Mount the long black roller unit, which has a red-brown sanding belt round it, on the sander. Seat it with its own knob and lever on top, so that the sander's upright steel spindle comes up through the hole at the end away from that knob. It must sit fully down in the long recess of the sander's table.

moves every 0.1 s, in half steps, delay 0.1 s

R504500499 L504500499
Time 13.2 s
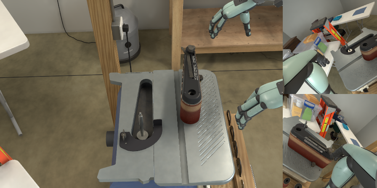C549 R565668460501600500400501501096t515488623i521606624m504606625r487607622e643668502 L564648358499600499600501500096t515512623i521394624m504394625r487393622e628616285

R498498494499500503500
R489498485501498508500
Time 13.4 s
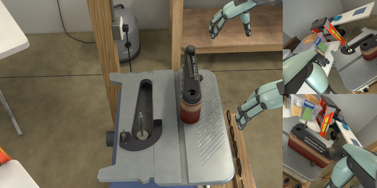C549 R565668460501600500400501501096t515488623i521606624m504606625r487607622e643668502 L564649358500600499600500500096t515512623i521394624m504394625r487393622e628616285

R473496471501498515500
R459496459499496522500
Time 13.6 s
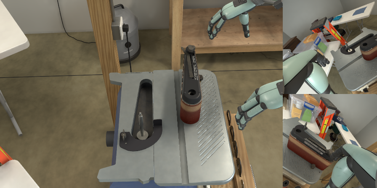C549 R562668457496600500400496500096t515488623i521606624m504606625r487607622e641669501 L564648358500600499600500499096t515512623i521394624m504394625r487393622e628617285

R444496447499496528500
R438496441498496532500
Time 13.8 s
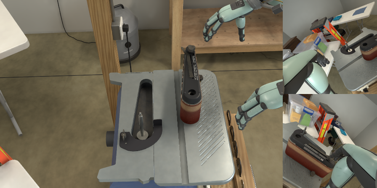C549 R556668452486599500401486499096t515488623i521606624m504606625r487607622e639670499 L564648358500600499600500499096t515512623i521394624m504394625r487393622e628617285

R434496436498494532500
R434496436499494534500
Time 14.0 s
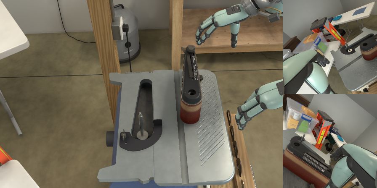C549 R548667446475597499403475497096t515488623i521606624m504606625r487607622e635671496 L564649358500600499600500500096t515512623i521394624m504394625r487393622e628617285

R437498439498494532500
R444498445498496530500
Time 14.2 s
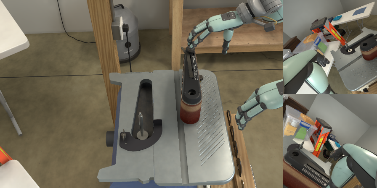C549 R540667439464593498407464495096t515488623i521606624m504606625r487607622e631673493 L564649358500600499600500499096t515512623i521394624m504394625r487393622e628616285

R456498456498496526500
R470498468499498517500
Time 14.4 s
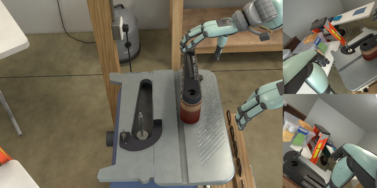C549 R535667434456590497411456494096t515488623i521606624m504606625r487607622e628675491 L563649358500600499600500499096t515512623i521394624m504394625r487393622e628616285

R484498482499498511500
R496496493
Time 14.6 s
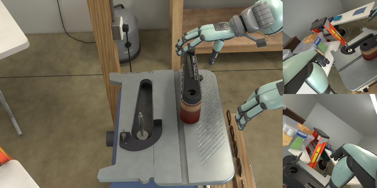C549 R532667432452588497412452494096t515488623i521606624m504606625r487607622e627676489 L563649358500600499600500499096t515512623i521394624m504394625r487393622e628616285

R502498499
hold
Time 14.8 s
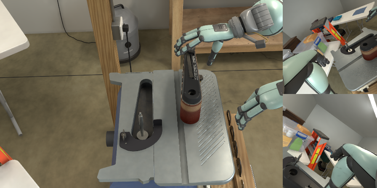C549 R532667432452587497413451494096t515488623i521606624m504606625r487607622e627676489 L564648358500600499600500499096t515512623i521394624m504394625r487393622e628616285

hold
hold
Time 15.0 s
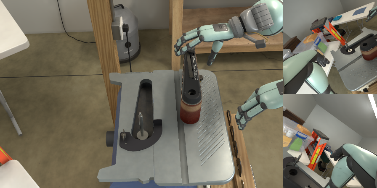C549 R532667432452587497413451494096t515488623i521606624m504606625r487607622e627676489 L564648358500600499600500499096t515512623i521394624m504394625r487393622e628616285

hold
R506496500
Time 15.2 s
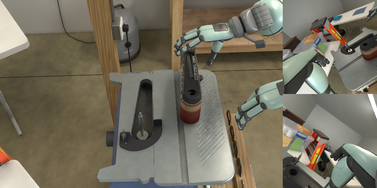C549 R532667432452587497413452494096t515488623i521606624m504606625r487607622e627676489 L564649358500600499600500499096t515512623i521394624m504394625r487393622e628616285

hold
R506496500
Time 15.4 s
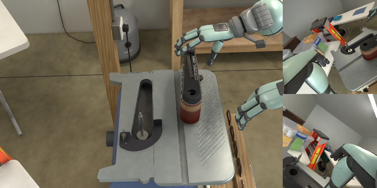C549 R532667432452587497413452494096t515488623i521606624m504606625r487607622e627676489 L564648358500600499600500499096t515512623i521394624m504394625r487393622e628616285

hold
hold
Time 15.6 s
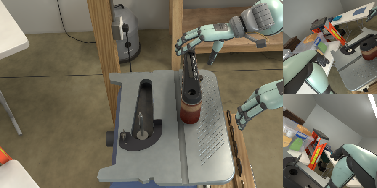C549 R532667432452587497413452494096t515488623i521606624m504606625r487607622e627676490 L564648358500600499600500499096t515512623i521394624m504394625r487393622e628616285

Rt499493497
Rt499484493
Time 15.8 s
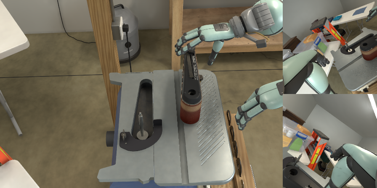C549 R532667432452587497413452494096t515487623i521606624m504606625r487607622e627676490 L564649358500600499600500499096t515512623i521394624m504394625r487393622e628616285

hold
hold
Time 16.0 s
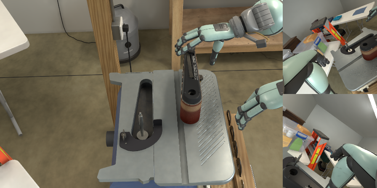C549 R532667432452587497413452494096t514475618i521606624m504606625r487607622e627676490 L564648358500600499600500499096t515512623i521394624m504394625r487393622e628616285

hold
hold
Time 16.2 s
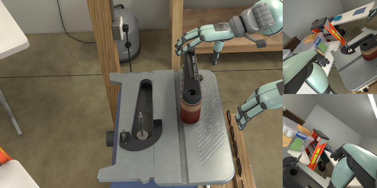C549 R532667432452587497413452494096t514475618i521606624m504606625r487607622e627676490 L564648358500600499600500499096t515512623i521394624m504394625r487393622e628616285

hold
hold
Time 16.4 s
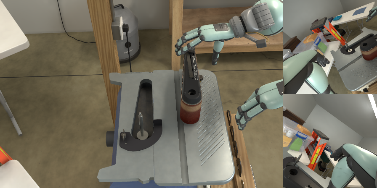C549 R532667432452587497413452494096t514475618i521606624m504606625r487607622e627676490 L564648358500600499600500499096t515512623i521394624m504394625r487393622e628616285

hold
R500514500
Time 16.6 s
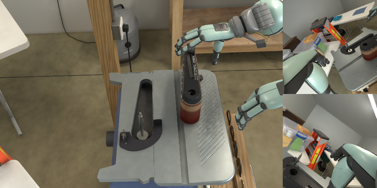C549 R532667432452587497413452494096t514475617i521606624m504606625r487607622e627676490 L564648358500600499600500499096t515512623i521394624m504394625r487393622e628616285

R496532501
R489556504
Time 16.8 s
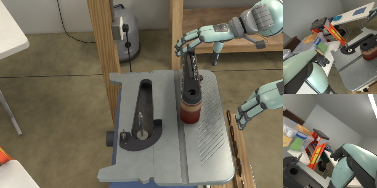C549 R532670432452588496413452494096t514474617i521606624m504606625r487607622e628677490 L564648358500600499600500499096t515512623i521394624m504394625r487393622e628616285

R483572506
R483584506
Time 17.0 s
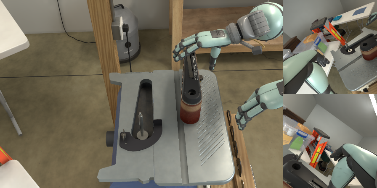C549 R530677433452588497413452494096t514474617i521606624m504606625r487607622e629681490 L564648358500600499600500499096t515512623i521394624m504394625r487393622e628616285

R483584506
R483576506
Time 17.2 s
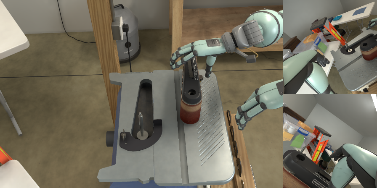C549 R527686433452587497413452494096t514474617i521606624m504606625r487607622e630685491 L563649358500600499600500499096t515512623i521394624m504394625r487393622e628617285

R484566503
R485544501
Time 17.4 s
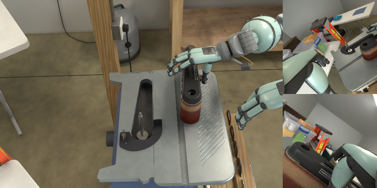C549 R525693434452587497413452494096t514474617i521606624m504606625r487607622e630688491 L564648358500600499600500499096t515512623i521394624m504394625r487393622e628617285

R489524499
R494508500
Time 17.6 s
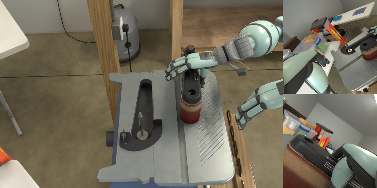C549 R524697434452587497413451494096t514474617i521606624m504606625r487607622e630689490 L564649358500600499600500499096t515512623i521394624m504394625r487393622e628616285

Rt499497498
Rt500496497
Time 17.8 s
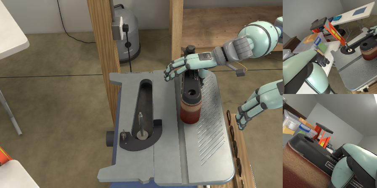C549 R524697434451587497413451494096t514473617i521606624m504606625r487607622e630689490 L564648358499600499600501499096t515512623i521394624m504394625r487393622e628616285

Rt500495497
Rt499496497m500493500r500496500
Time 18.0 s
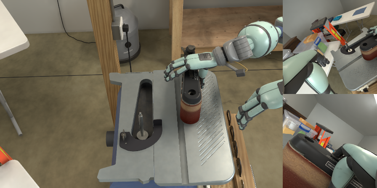C549 R524697433451587497413451494096t515470615i521606624m504606625r487607622e630689490 L564648358499600499600501499096t515512623i521394624m504394625r487393622e628617285

Rt498498499i501496501m500487501r500487503
Rt499499500i501487504m499487501r498487502
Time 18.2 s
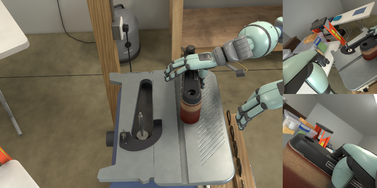C549 R524697434451587497413451494096t513469614i521605625m504600626r487602622e630689490 L564648358500600499600500499096t515512623i521394624m504394625r487393622e628617285

Ri503487503m498490501r495487502
Rt500497498i503487503m499487499r497487501
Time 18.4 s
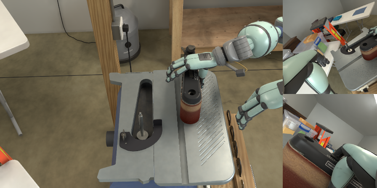C549 R524697434451587497413451494096t514476618i523595627m503593626r485593624e630689490 L564648358500600499600500499096t515512623i521394624m504394625r487393622e628617285

Rt500496498i503487502m500487499r499487500
Rt500497498i501487501m501488498r501487500
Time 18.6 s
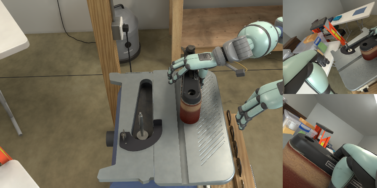C549 R524697434451587497413451494096t514473616i525586629m503584625r484584624e630689490 L564648358500600499600500499096t515512623i521394624m504394625r487393622e628617285

Rt498500499i499487500m501488497r501488499
Rt497499499i498487500m501488497r501488498
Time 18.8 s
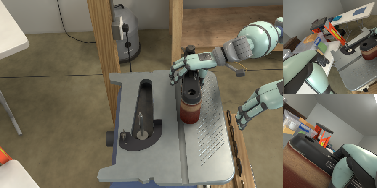C549 R524697434451587497413451494088t514473616i524576630m503577624r485577624e630689490 L564648358500600499600500499096t515512623i521394624m504394625r487393622e628617285

Rt495504502i498487499m501488497r502488498
Rt496506503i499487499m501489496r502488497
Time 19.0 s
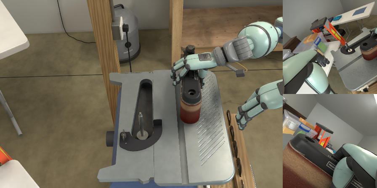C549 R524697434451587497413451494080t512474617i523570629m504569622r485569623e630690490 L564648358500600499600500499096t515512623i521394624m504394625r487393622e628617285

Ri499487498m500489495r502488496
Ri499487498m500489495r501489496
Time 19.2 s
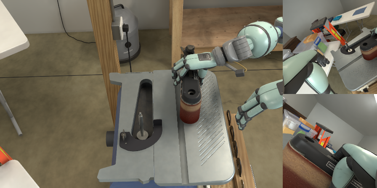C549 R523697434452588497413452494072t511477618i523565629m504562619r487561621e630689490 L563649358500600499600500499096t515512623i521394624m504394625r487393622e628616285

Ri499487497m500490494r501489495
Rm501490494r501489495
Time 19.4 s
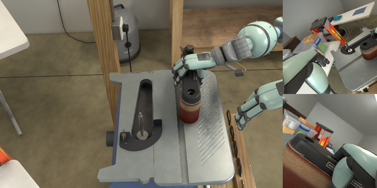C549 R523697434452588497412452494069t510477618i523565629m504555616r487555618e630689490 L563649358500600499600500499096t515512623i521394624m504394625r487393622e628616285

Rm501491494r502490494
Rm501491493r502490494
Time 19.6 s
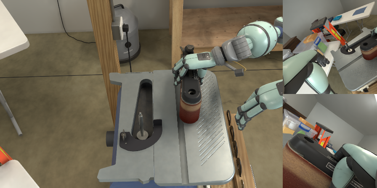C549 R523697434452588497413452494068t510476618i524564629m505554615r488550616e630689490 L563649358500600499600500499096t515512623i521394624m504394625r487393622e628616285

Rm500491493r502490494
Rr501490493
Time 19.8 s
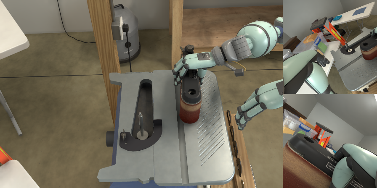C549 R523697434452588497413452494068t511476618i524564629m508553615r490549615e630689490 L563649358500600499600500499096t515512623i521394624m504394625r487393622e628616285

hold
hold
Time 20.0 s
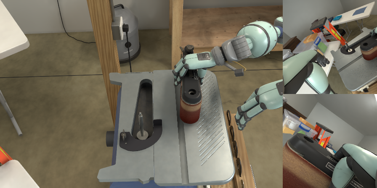C549 R523697434452588497413452494068t511476618i524563629m508553615r490549615e630689490 L563649358500600499600500499096t515512623i521394624m504394625r487393622e628616285

Rm497491493
hold
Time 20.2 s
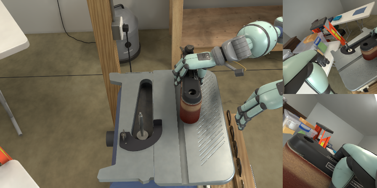C549 R523697434452588497413452494068t511476618i524563629m508553615r490549615e630689490 L563649358500600499600500499096t515512623i521394624m504394625r487393622e628616285

hold
hold
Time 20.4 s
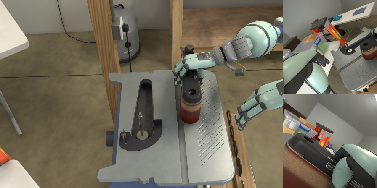C549 R523697434452588497413452494068t511476618i524563629m508553615r490549615e630689490 L563649358500600499600500500096t515512623i521394624m504394625r487393622e628616285

hold
hold
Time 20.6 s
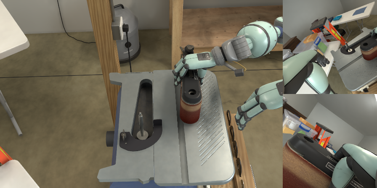C549 R523697434452588497413452494068t511476618i524563629m508553615r490549615e630689490 L563649358500600499600500500096t515512623i521394624m504394625r487393622e628616285

hold
hold
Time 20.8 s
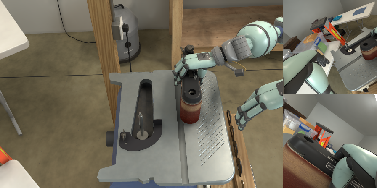C549 R523697434452588497413452494068t511476618i524563629m508553615r490549615e630689490 L563649358500600499600500500096t515512623i521394624m504394625r487393622e628616285

hold
R506498498
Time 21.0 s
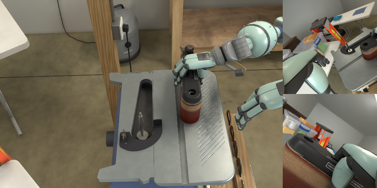C549 R523697434452588497413452494068t511476618i524563629m508553615r490549615e630689490 L563649358500600499600500499096t515512623i521394624m504394625r487393622e628616285

R504494499
R502488499
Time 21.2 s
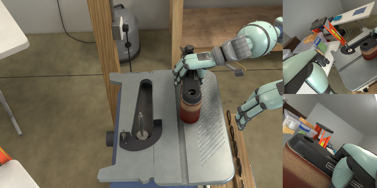C549 R523697434452588497412452494068t511476618i524563629m508553615r490549615e629689490 L563649358500600499600500499096t515512623i521394624m504394625r487393622e628617285

R500480500
R500468500
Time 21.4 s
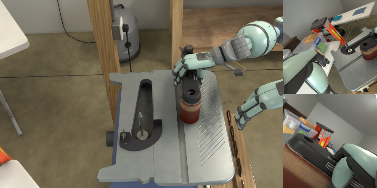C549 R522697434453588497412452494068t511475618i524563629m508553615r490549615e629689490 L563649358500600499600500499096t515512623i521394624m504394625r487393622e628617285

R497456499
R499450498
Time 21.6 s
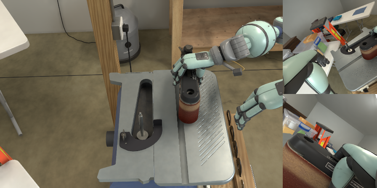C549 R521695434452588497413452494067t512475618i524563629m508553615r490549615e628688489 L563649358500600499600500499096t515512623i521394624m504394625r487393622e628617285

R506450498
hold
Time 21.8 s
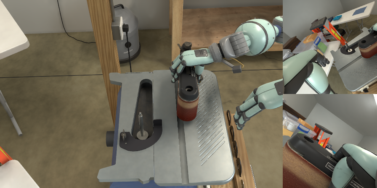C549 R520691434451587497413451494067t512475618i524563629m508553615r490549615e628687489 L563649358500600499600500499096t515512623i521394624m504394625r487393622e628616285

R510474499499502498500
hold
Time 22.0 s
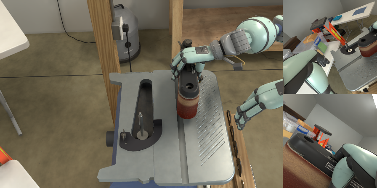C549 R521690434451587497413451494067t512475618i524563629m508553615r490549615e628686488 L563649358500600499600500499096t515512623i521394624m504394625r487393622e628616285

hold
hold
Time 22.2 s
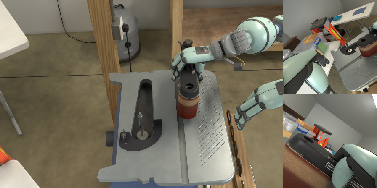C549 R520690434451587497413451495067t512475618i524563629m508553615r490549615e627686488 L563649358500600499600500499096t515512623i521394624m504394625r487393622e628616285

hold
R510486499501500496500
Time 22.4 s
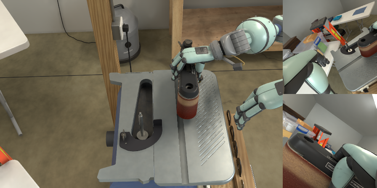C549 R520690434451587497413451495067t512475618i524563629m508553615r490549615e627686488 L563649358500600499600500499096t515512623i521394624m504394625r487393622e628616285

R512484498
hold
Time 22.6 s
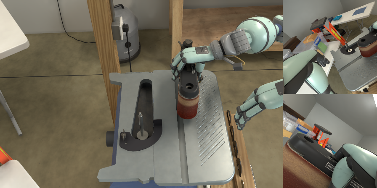C549 R521690434452588497413452495067t512475618i524563629m508553615r490549615e627686488 L563649358500600499600500499096t515512623i521394624m504394625r487393622e628616285

hold
hold
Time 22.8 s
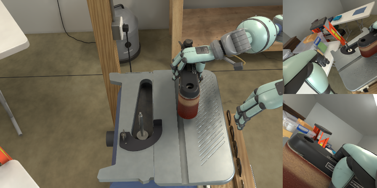C549 R521689434452588497413452495067t512475618i524563629m508553615r490549615e627686488 L563649358500600499600500499096t515512623i521394624m504394625r487393622e628616285

R506478498
R501470496
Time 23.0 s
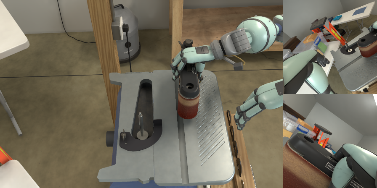C549 R521689434452588497413452495067t512475618i524563629m508553615r490549615e627686488 L563649358500600499600500499096t515512623i521394624m504394625r487393622e628616285

R494456494501500497500
R489446491
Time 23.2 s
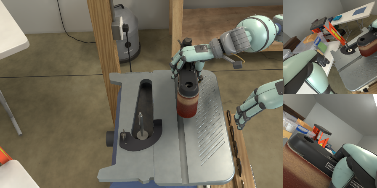C549 R519686433452588497413452495067t512475618i524563629m508553615r490549615e626684487 L563649358500600499600500499096t515512623i521394624m504394625r487393622e628616285

R483432487
R478424484
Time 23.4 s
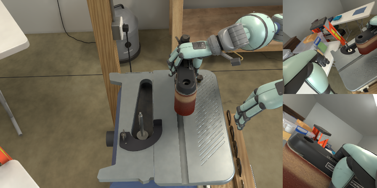C549 R517681432452588497412452494067t512475618i524563629m508553615r490549615e623681484 L563649358500600499600500500096t515512623i521394624m504394625r487393622e628616285

R469424483501502497500
R460432482
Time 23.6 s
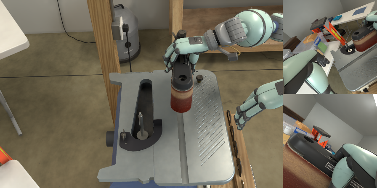C549 R512675431452588497412452495067t512475618i524563629m508553615r490549615e619677480 L563649358500600499600500500096t515512623i521394624m504394625r487393622e628616285

R452444476
R445454474
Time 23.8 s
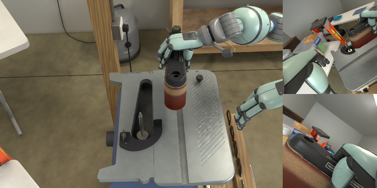C549 R506670429453588497412453495067t512475618i524563629m508553615r490549615e615674474 L563649358500600499600500499096t515512623i521394624m504394625r487393622e628616285

R443466475502500499500
R441476475
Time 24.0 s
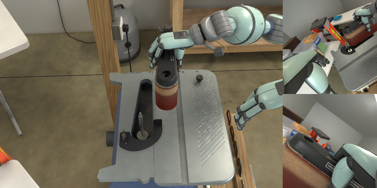C549 R499668426453588498412453495067t512475618i524563629m508553615r490549615e611670467 L563649358500600499600500499096t515512623i521394624m504394625r487393622e628616285

R443482475
R447484474501502497500
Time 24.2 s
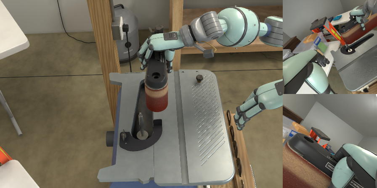C549 R492668424453588498412453495067t512475618i524563629m508553615r490549615e608668460 L563649358500600499600500499096t515512623i521394624m504394625r487393622e628616285

R459488478
R475492481
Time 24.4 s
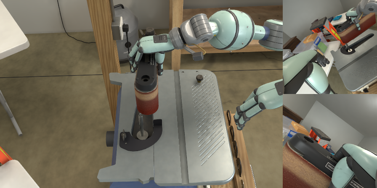C549 R487668422454589498411454495067t512475618i524563629m508553615r490549615e606666455 L563649358500600499600500499096t515512623i521394624m504394625r487393622e628616285

R494498489
R509500497
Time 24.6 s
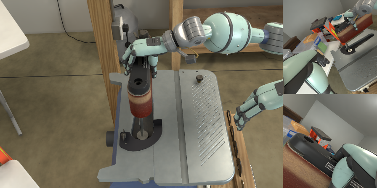C549 R482669420454589498411454495067t512475618i524563629m508553615r490549615e604663447 L563649358500600499600500499096t515512623i521394624m504394625r487393622e628616285

R518496503
hold
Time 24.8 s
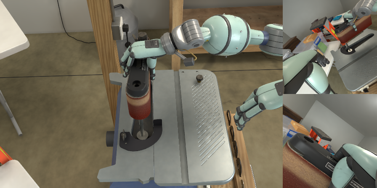C549 R482671420453588498412453495067t512475618i524563629m508553615r490549615e604664447 L563649358500600499600500499096t515512623i521394624m504394625r487393622e628616285

R518486498
hold
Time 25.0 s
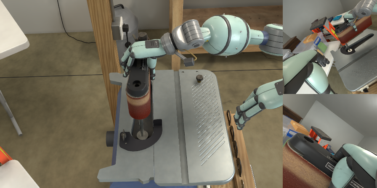C549 R482671421453588498412453495067t512475618i524563629m508553615r490549615e604664447 L563649358500600499600500499096t515512623i521394624m504394625r487393622e628616285

hold
hold
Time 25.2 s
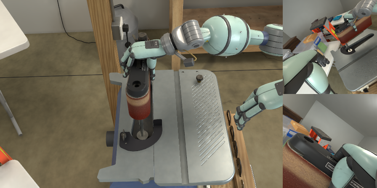C549 R482671420453588499412453495067t512475618i524563629m508553615r490549615e604664447 L563649358500600499600500499096t515512623i521394624m504394625r487393622e628616285

hold
R521484499
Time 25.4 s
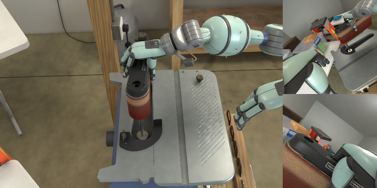C549 R482671420453588498412453495067t512475618i524563629m508553615r490549615e604664447 L563649358500600499600500499096t515512623i521394624m504394625r487393622e628616285

R521484499
hold
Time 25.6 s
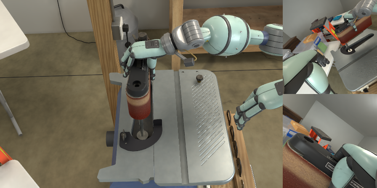C549 R482670420453588499412453495067t512475618i524563629m508553615r490549615e604664447 L563649358500600499600500499096t515512623i521394624m504394625r487393622e628616285

hold
R520490502499498498500
R522496501
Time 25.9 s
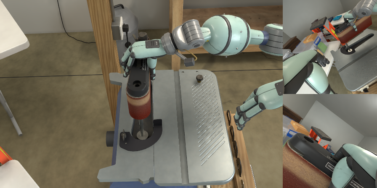C549 R482670420453588498412453495067t512475618i524563629m508553615r490549615e604664448 L563649358500600499600500499096t515512623i521394624m504394625r487393622e628616285

R521500499
R518500498
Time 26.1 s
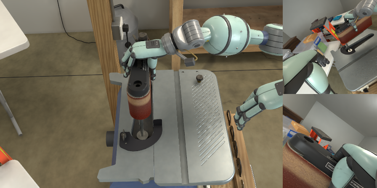C549 R483672421453588498412453495067t512475618i524563629m508553615r490549615e604666449 L563649358500600499600500499096t515512623i521394624m504394625r487393622e628616285

R518500498
R519500500
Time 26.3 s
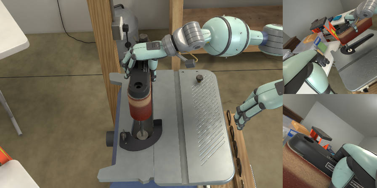C549 R483673421453588498412453495067t512475618i524563629m508553615r490549615e605667450 L563649358500600499600500499096t515512623i521394624m504394625r487393622e628616285

R519498500
R519494500
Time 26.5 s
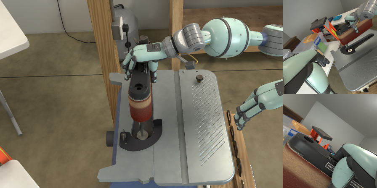C549 R483674421453588498412453495067t512475618i524563629m508553615r490549615e605667450 L563649358500600499600500499096t515512623i521394624m504394625r487393622e628616285

R517492501
R516490499
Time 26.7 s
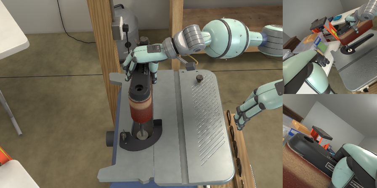C549 R483676421453588498412453495067t513475618i524563629m508553615r490549615e605668451 L563649358500600499600500499096t515512623i521394624m504394625r487393622e628616285

R516488497
R515488495
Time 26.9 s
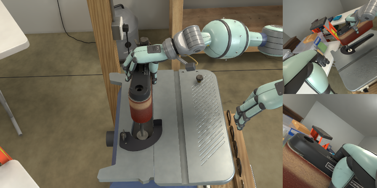C549 R483676421453588498412453495067t513475618i524563629m508553615r490549615e605668451 L563649358500600499600500499096t515512623i521394624m504394625r487393622e628616285

R512486498
hold
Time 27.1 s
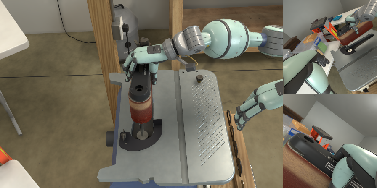C549 R483676420453588498412453495067t513475618i524563629m508553615r490549615e605668450 L563649358500600499600500499096t515512623i521394624m504394625r487393622e628616285

R513486500
R514488497 L508496499
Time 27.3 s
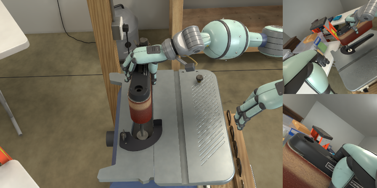C549 R483676421453588498412453495067t513475618i524563629m508553615r490549615e605668450 L563649358500600499600500499096t515512623i521394624m504394625r487393622e628616285

R516486499
R519486500
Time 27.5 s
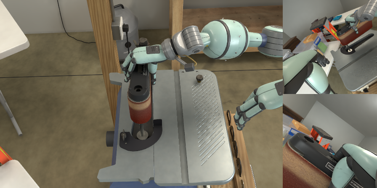C549 R482676421453588498412453495067t513475618i524563629m508553615r490549615e604668450 L563649358500600499600500499096t515512623i521394624m504394625r487393622e628616285

R521488499
R522488497
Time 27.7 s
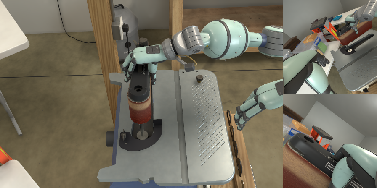C549 R483676421453588498412453495067t513475618i524563629m508553615r490549615e605668451 L563649358500600499600500499096t515512623i521394624m504394625r487393622e628616285

R518488498
R515488501
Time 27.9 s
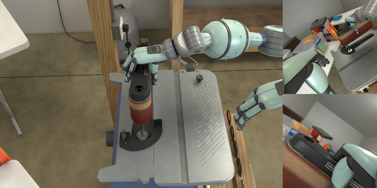C549 R484676420453588498412453495067t513475618i524562629m508553615r490549615e605669451 L563649358500600499600500499096t515512623i521394624m504394625r487393622e628616285

R513490500
R512490498
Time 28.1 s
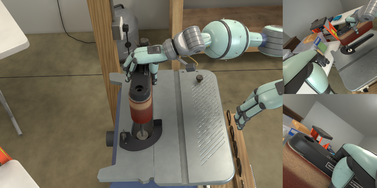C549 R483676421453588497412453495067t513475618i523562628m508553615r490549615e605669451 L563649358500600499600500499096t515512623i521394624m504394625r487393622e628616285

hold
R514490497
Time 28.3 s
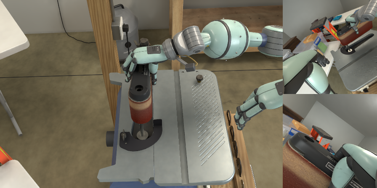C549 R483676421453588497412453495067t513475618i523562628m508553615r490549615e605668451 L563649358500600499600500499096t515512623i521394624m504394625r487393622e628616285

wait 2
R516482497504500499500
R518478498506500498500
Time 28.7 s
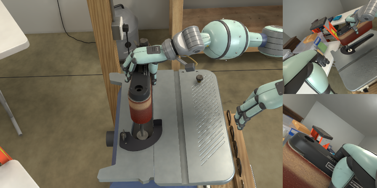C549 R483677421453588497412453495067t513475618i523562628m508553615r490549615e605668450 L563649358500600499600500499096t515512623i521394624m504394625r487393622e628616285

hold
R515484501
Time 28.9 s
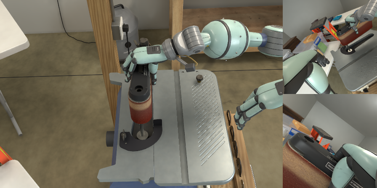C549 R483676420453588499412453494067t513475618i523562628m508553615r490549615e605668451 L563649358500600499600500499096t515512623i521394624m504394625r487393622e628616285

R516488503
R515488501
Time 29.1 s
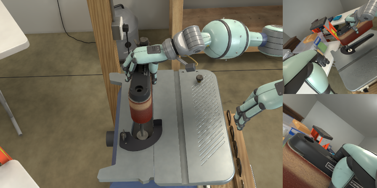C549 R483676421453588499412453494067t513475618i523562628m508553615r490549615e605668450 L563649358500600499600500499096t515512623i521394624m504394625r487393622e628616285

R515488499
R513488496
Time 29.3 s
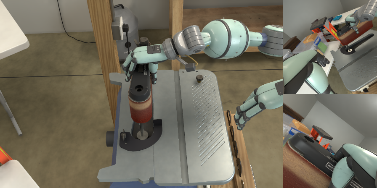C549 R483676421453588499412453494067t513475618i523562628m508553615r490549615e605668450 L563649358500600499600500499096t515512623i521394624m504394625r487393622e628616285

R512488498
hold
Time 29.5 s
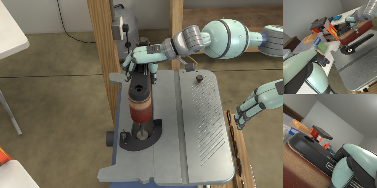C549 R483676421453588499412453494067t513475618i523562628m508553615r490549615e604668450 L563649358500600499600500499096t515512623i521394624m504394625r487393622e628616285

R513488500
R514488497
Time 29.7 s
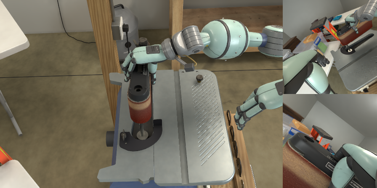C549 R482676421453588499412453494067t513475618i523562628m508553615r490549615e604667450 L563649358500600499600500499096t515512623i521394624m504394625r487393622e628616285

hold
R518488498
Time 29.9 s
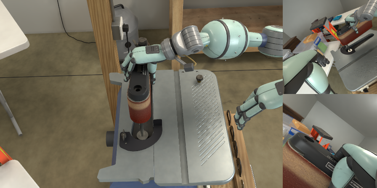C549 R482676421453588499412453494067t513475618i523562628m508553615r490549615e604667449 L563649358500600499600500499096t515512623i521394624m504394625r487393622e628616285

R523488499
R523490499
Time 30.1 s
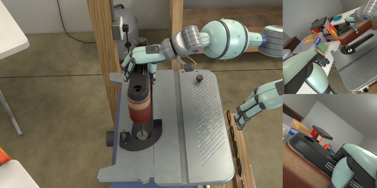C549 R482676421453588499412453494067t513475618i523562628m508553615r490549615e605668450 L563649358500600499600500499096t515512623i521394624m504394625r487393622e628616285

hold
R515488501
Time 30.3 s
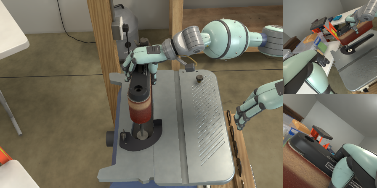C549 R483677421453588499412453494067t514475618i523562628m508553615r490548615e605668451 L563649358500600499600500499096t515512623i521394624m504394625r487393622e628616285

R513486500
R515486499
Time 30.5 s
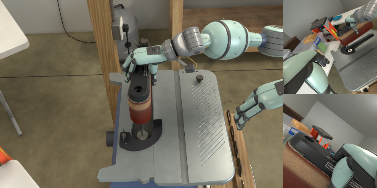C549 R483677421453588499412453494067t514475618i523562628m508553615r490549615e605668450 L563649358500600499600500499096t515512623i521394624m504394625r487393622e628616285

R516486499
hold
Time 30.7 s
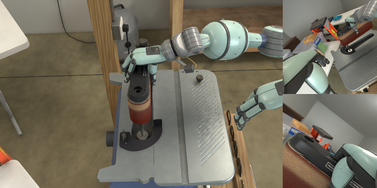C549 R482677421453588499412453494067t513475618i523562628m508553615r490549615e604668450 L563649358500600499600500499096t515512623i521394624m504394625r487393622e628616285

hold
R516494499
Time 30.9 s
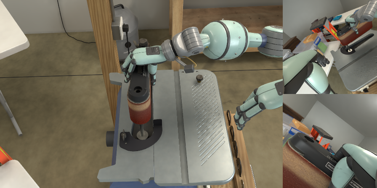C549 R482677421453588499412453494067t513475618i523562628m508553615r490549615e604668450 L563649358500600499600500499096t515512623i521394624m504394625r487393622e628616285

R518502498501498497500
R518510498
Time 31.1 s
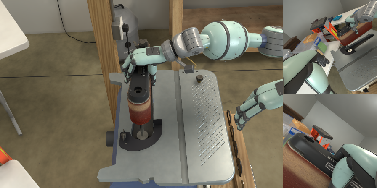C549 R483679421453588499412453494067t513475618i523562628m508553615r490549615e605669450 L563649358500600499600500499096t515512623i521394624m504394625r487393622e628616285

R516514499499498498500
R516524499
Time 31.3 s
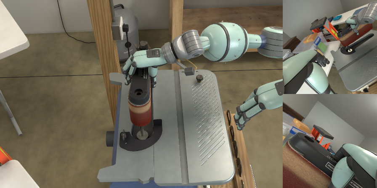C549 R483681421453588499412453493067t513475618i523562628m508553615r490549615e605671451 L563649358500600499600500499096t515512623i521394624m504394625r487393622e628616285

R516530499
R516534499
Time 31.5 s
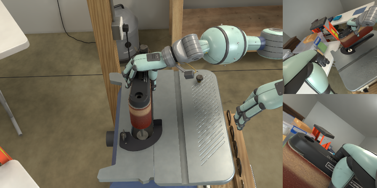C549 R483686421452588498412452493067t514475618i523562628m508553615r490549615e605673452 L563649358500600499600500499096t515512623i521394624m504394625r487393622e628616285

R515536499
R516530499
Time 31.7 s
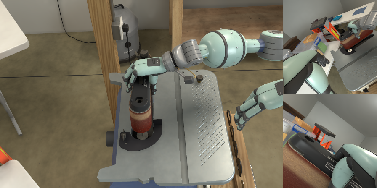C549 R483691421452588498412452493067t514475618i523562628m508553615r490549615e605676453 L563649358500600499600500499096t515512623i521394624m504394625r487393622e628616285

R516524499
R516518499
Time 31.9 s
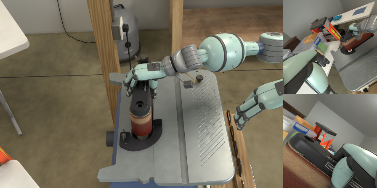C549 R483695421452588498412452494067t514475618i523562628m508553615r490548615e606678454 L563649358500600499600500499096t515512623i521394624m504394625r487393622e628616285

R516516497
R516512497
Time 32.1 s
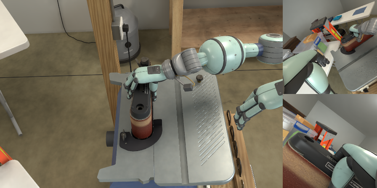C549 R483698421452588498412452494067t514475618i523562628m508553615r490548615e606680454 L563649358500600499600500499096t515512623i521394624m504394625r487393622e628616285

R516510499
R516506499
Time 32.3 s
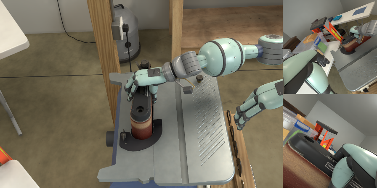C549 R483701421453588498412453494067t514475618i523562628m508553615r490548615e606681454 L563649358500600499600500499096t515512623i521394624m504394625r487393622e628616285

R515502499
R514498497
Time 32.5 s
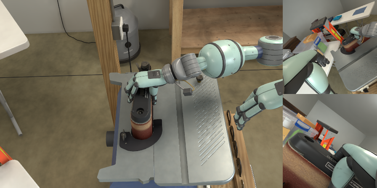C549 R483703421453588498412453494067t514475618i523562628m508553615r490548615e606682454 L563649358500600499600500499096t515512623i521394624m504394625r487393622e628616285

R516496497
R516492499
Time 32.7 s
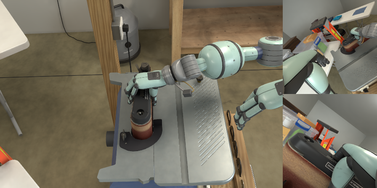C549 R483704421452588498412452493067t513475618i523562628m508553615r490548615e606683454 L563649358500600499600500499096t515512623i521394624m504394625r487393622e628616285

R516490499
hold
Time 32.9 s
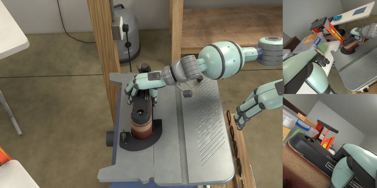C549 R483704421453588498412453494067t514475618i523562628m508553615r490548615e606683454 L563649358500600499600500499096t515512623i521394624m504394625r487393622e628616285

hold
Rt496497498i501510501m502508503r501509503
Rt496496497i501511501m502507501r502509503
Ri500511501m503509504r503511505
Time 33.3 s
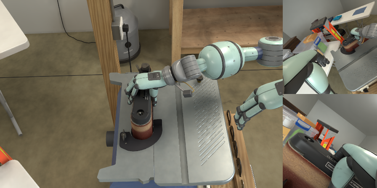C549 R483703421452588498412452494072t512475617i524567629m508556616r491552616e606682454 L563649358500600499600500499096t515512623i521394624m504394625r487393622e628616285

R513510500500500500500i498511500m502511505r502511504
R506516500500500500500t499498499i497512500m500511505r499512504
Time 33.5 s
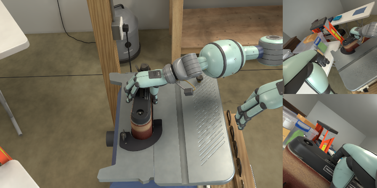C549 R484701420452588498412452493080t510472615i524572630m510561618r493559619e606682454 L564648358499600499600501499096t515512623i521394624m504394625r487393622e628616285

Rt499498499i497512499m499512504r498512503
Rt499499499i497511499m498512503r498512503
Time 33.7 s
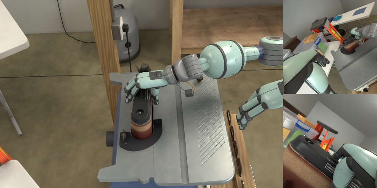C549 R483703420452588498412452493087t510472615i522578630m510570621r492567621e606683454 L564648358500600499600500499096t515512623i521394624m504394625r487393622e628616285

Rt498497498i499511499m498512503r499512502
Rt497498498i500510499m499512502r499512501
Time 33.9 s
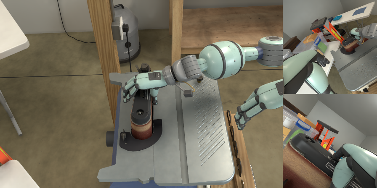C549 R483703420452588498412452493093t509471615i521582629m509577623r491574623e606683454 L563649358500600499600500499096t515512623i521394624m504394625r487393622e628616285

Ri501511498m500512501r500513501
Rt500498499i501512498m499513501r499513500
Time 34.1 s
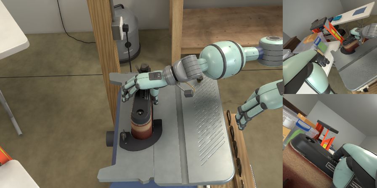C549 R483703420452588498412452493096t507471614i521590628m508584625r490582624e606683454 L564648358500600499600500499096t515512623i521394624m504394625r487393622e628616285

Ri500510498m498513500r498513499
Rt500499500i500510498m498513500r498513498
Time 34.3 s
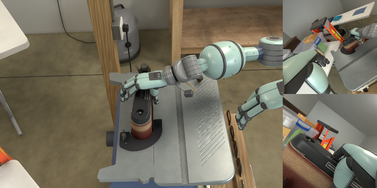C549 R483704421452588498412452493096t507471614i522594628m507593625r490590624e606683454 L563648358500600499600500499096t515512623i521394624m504394625r487393622e628616285

Rt497498498i500509497m499511499r499513498
R506498500t499497497m499508499r500510498
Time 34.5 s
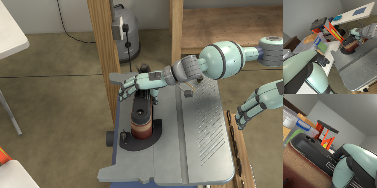C549 R483704420452588498412452493096t507474616i521600626m506601625r489598623e606683454 L564648358500600499600500499096t515512623i521394624m504394625r487393622e628616285

R504502499t501496498m499504500r500506499
R503502497t503499500
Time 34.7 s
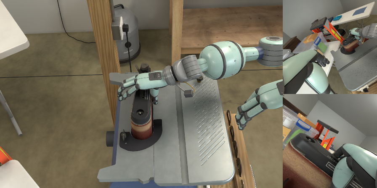C549 R483704421452588498412452493096t506470613i521601626m506606624r489605622e606683454 L564648358500600499600500499096t515512623i521394624m504394625r487393622e628616285

Rt506501501
Rt507499500
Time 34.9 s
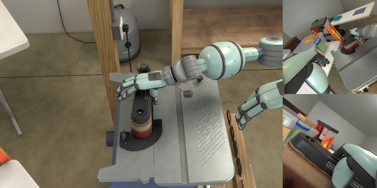C549 R483704420452588498412452493096t508471615i521601626m505606625r489607622e606683453 L564648358500600499600500499096t515512623i521394624m504394625r487393622e628616285

Rt506500500
Rt498500500
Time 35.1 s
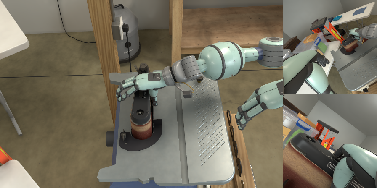C549 R483704420452588498412452493096t513471615i521601626m505606625r489607622e606683453 L564648358500600499600500499096t515512623i521394624m504394625r487393622e628616285

R509490501t492499499
R511474501t492498498
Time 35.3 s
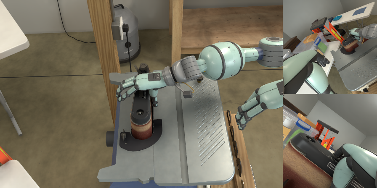C549 R483704420452588498412452493096t513471615i521601626m505606625r489607622e606683453 L564648358500600499600500499096t515512623i521394624m504394625r487393622e628616285

R517452501t491498496
R523434501t495496496
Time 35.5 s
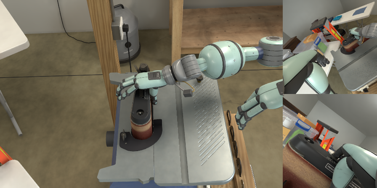C549 R483701421452588498412452493096t507472615i521601626m505606625r489607622e606681454 L563648358500600499600500499096t515512623i521394624m504394625r487393622e628616285

R530420501t501498499r499500500
R534414499t505500501m499500500
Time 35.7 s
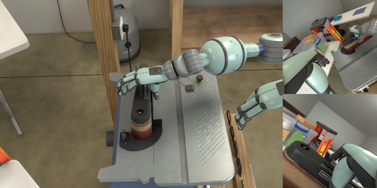C549 R485694421452588498412452493096t503469612i521601626m505606625r489607622e606677457 L563648358500600499600500499096t515512623i521394624m504394625r487393622e628616285

R544420500
R561430501t502501501
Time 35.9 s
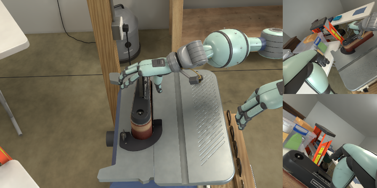C549 R488685421452588498412452493096t507469613i521601626m505606625r488607622e607674459 L564648358500600499600500499096t515512623i521394624m504394625r487393622e628616285

R578448501500502500500t501501501
R590458499
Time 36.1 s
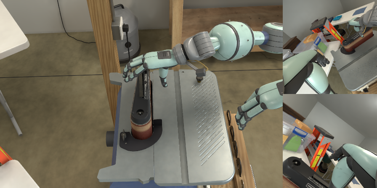C549 R494678421452588499412452493096t508470613i521601626m504606625r488607622e610672465 L563649358500600499600500499096t515512623i521394624m504394625r487393622e628616285

R582474500
R565482499
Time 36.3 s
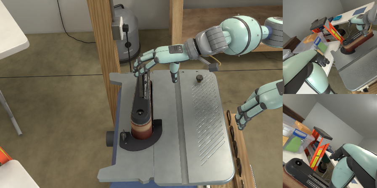C549 R504674421452588499413452494096t508470614i521601626m504606625r488607622e613672471 L564648358500600499600500499096t515512623i521394624m504394625r487393622e628616285

R538492500
R516496499
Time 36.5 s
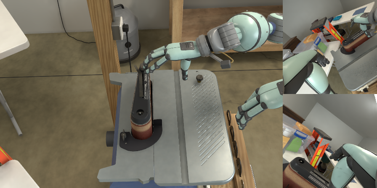C549 R508673421452587499413452494096t508470614i521601626m504606625r488607622e614672473 L564648358500600499600500499096t515512623i521394624m504394625r487393622e628616285

hold
R504498499
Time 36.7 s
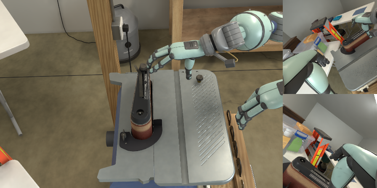C549 R510673421452588499412452494096t508470614i521601626m504606625r488607622e615672474 L564648358500600499600500499096t515512623i521394624m504394625r487393622e628616285

hold
hold
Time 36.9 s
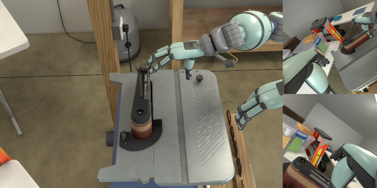C549 R510673421452588499412452494096t508470614i521602626m504606625r488607622e615672474 L563649358500600499600500500096t515512623i521394624m504394625r487393622e628616285

hold
hold
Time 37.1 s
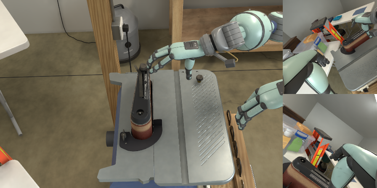C549 R510673421452588499412452494096t508470614i521602626m504606625r488607622e615672474 L564648358500600499600500499096t515512623i521394624m504394625r487393622e628616285

hold
hold
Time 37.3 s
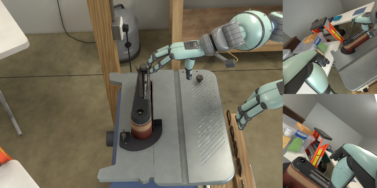C549 R510673421452588499412452494096t508470614i521602626m504606625r488607622e615672474 L564648358500600499600500499096t515512623i521394624m504394625r487393622e628616285

hold
hold
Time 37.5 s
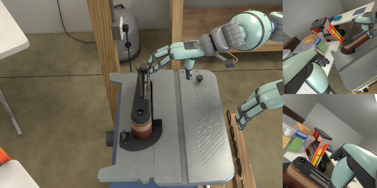C549 R510673421452588499412452494096t508470614i521602626m504606625r488607622e615672474 L564648358500600499600500499096t515512623i521394624m504394625r487393622e628616285

hold
hold
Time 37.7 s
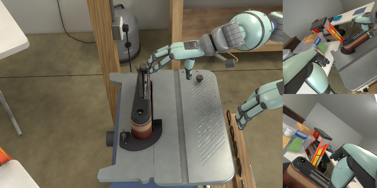C549 R510673421452588499412452494096t508470614i521602626m504606625r488607622e615672474 L564648358500600499600500499096t515512623i521394624m504394625r487393622e628616285

hold
hold
hold
Ri500504499
done
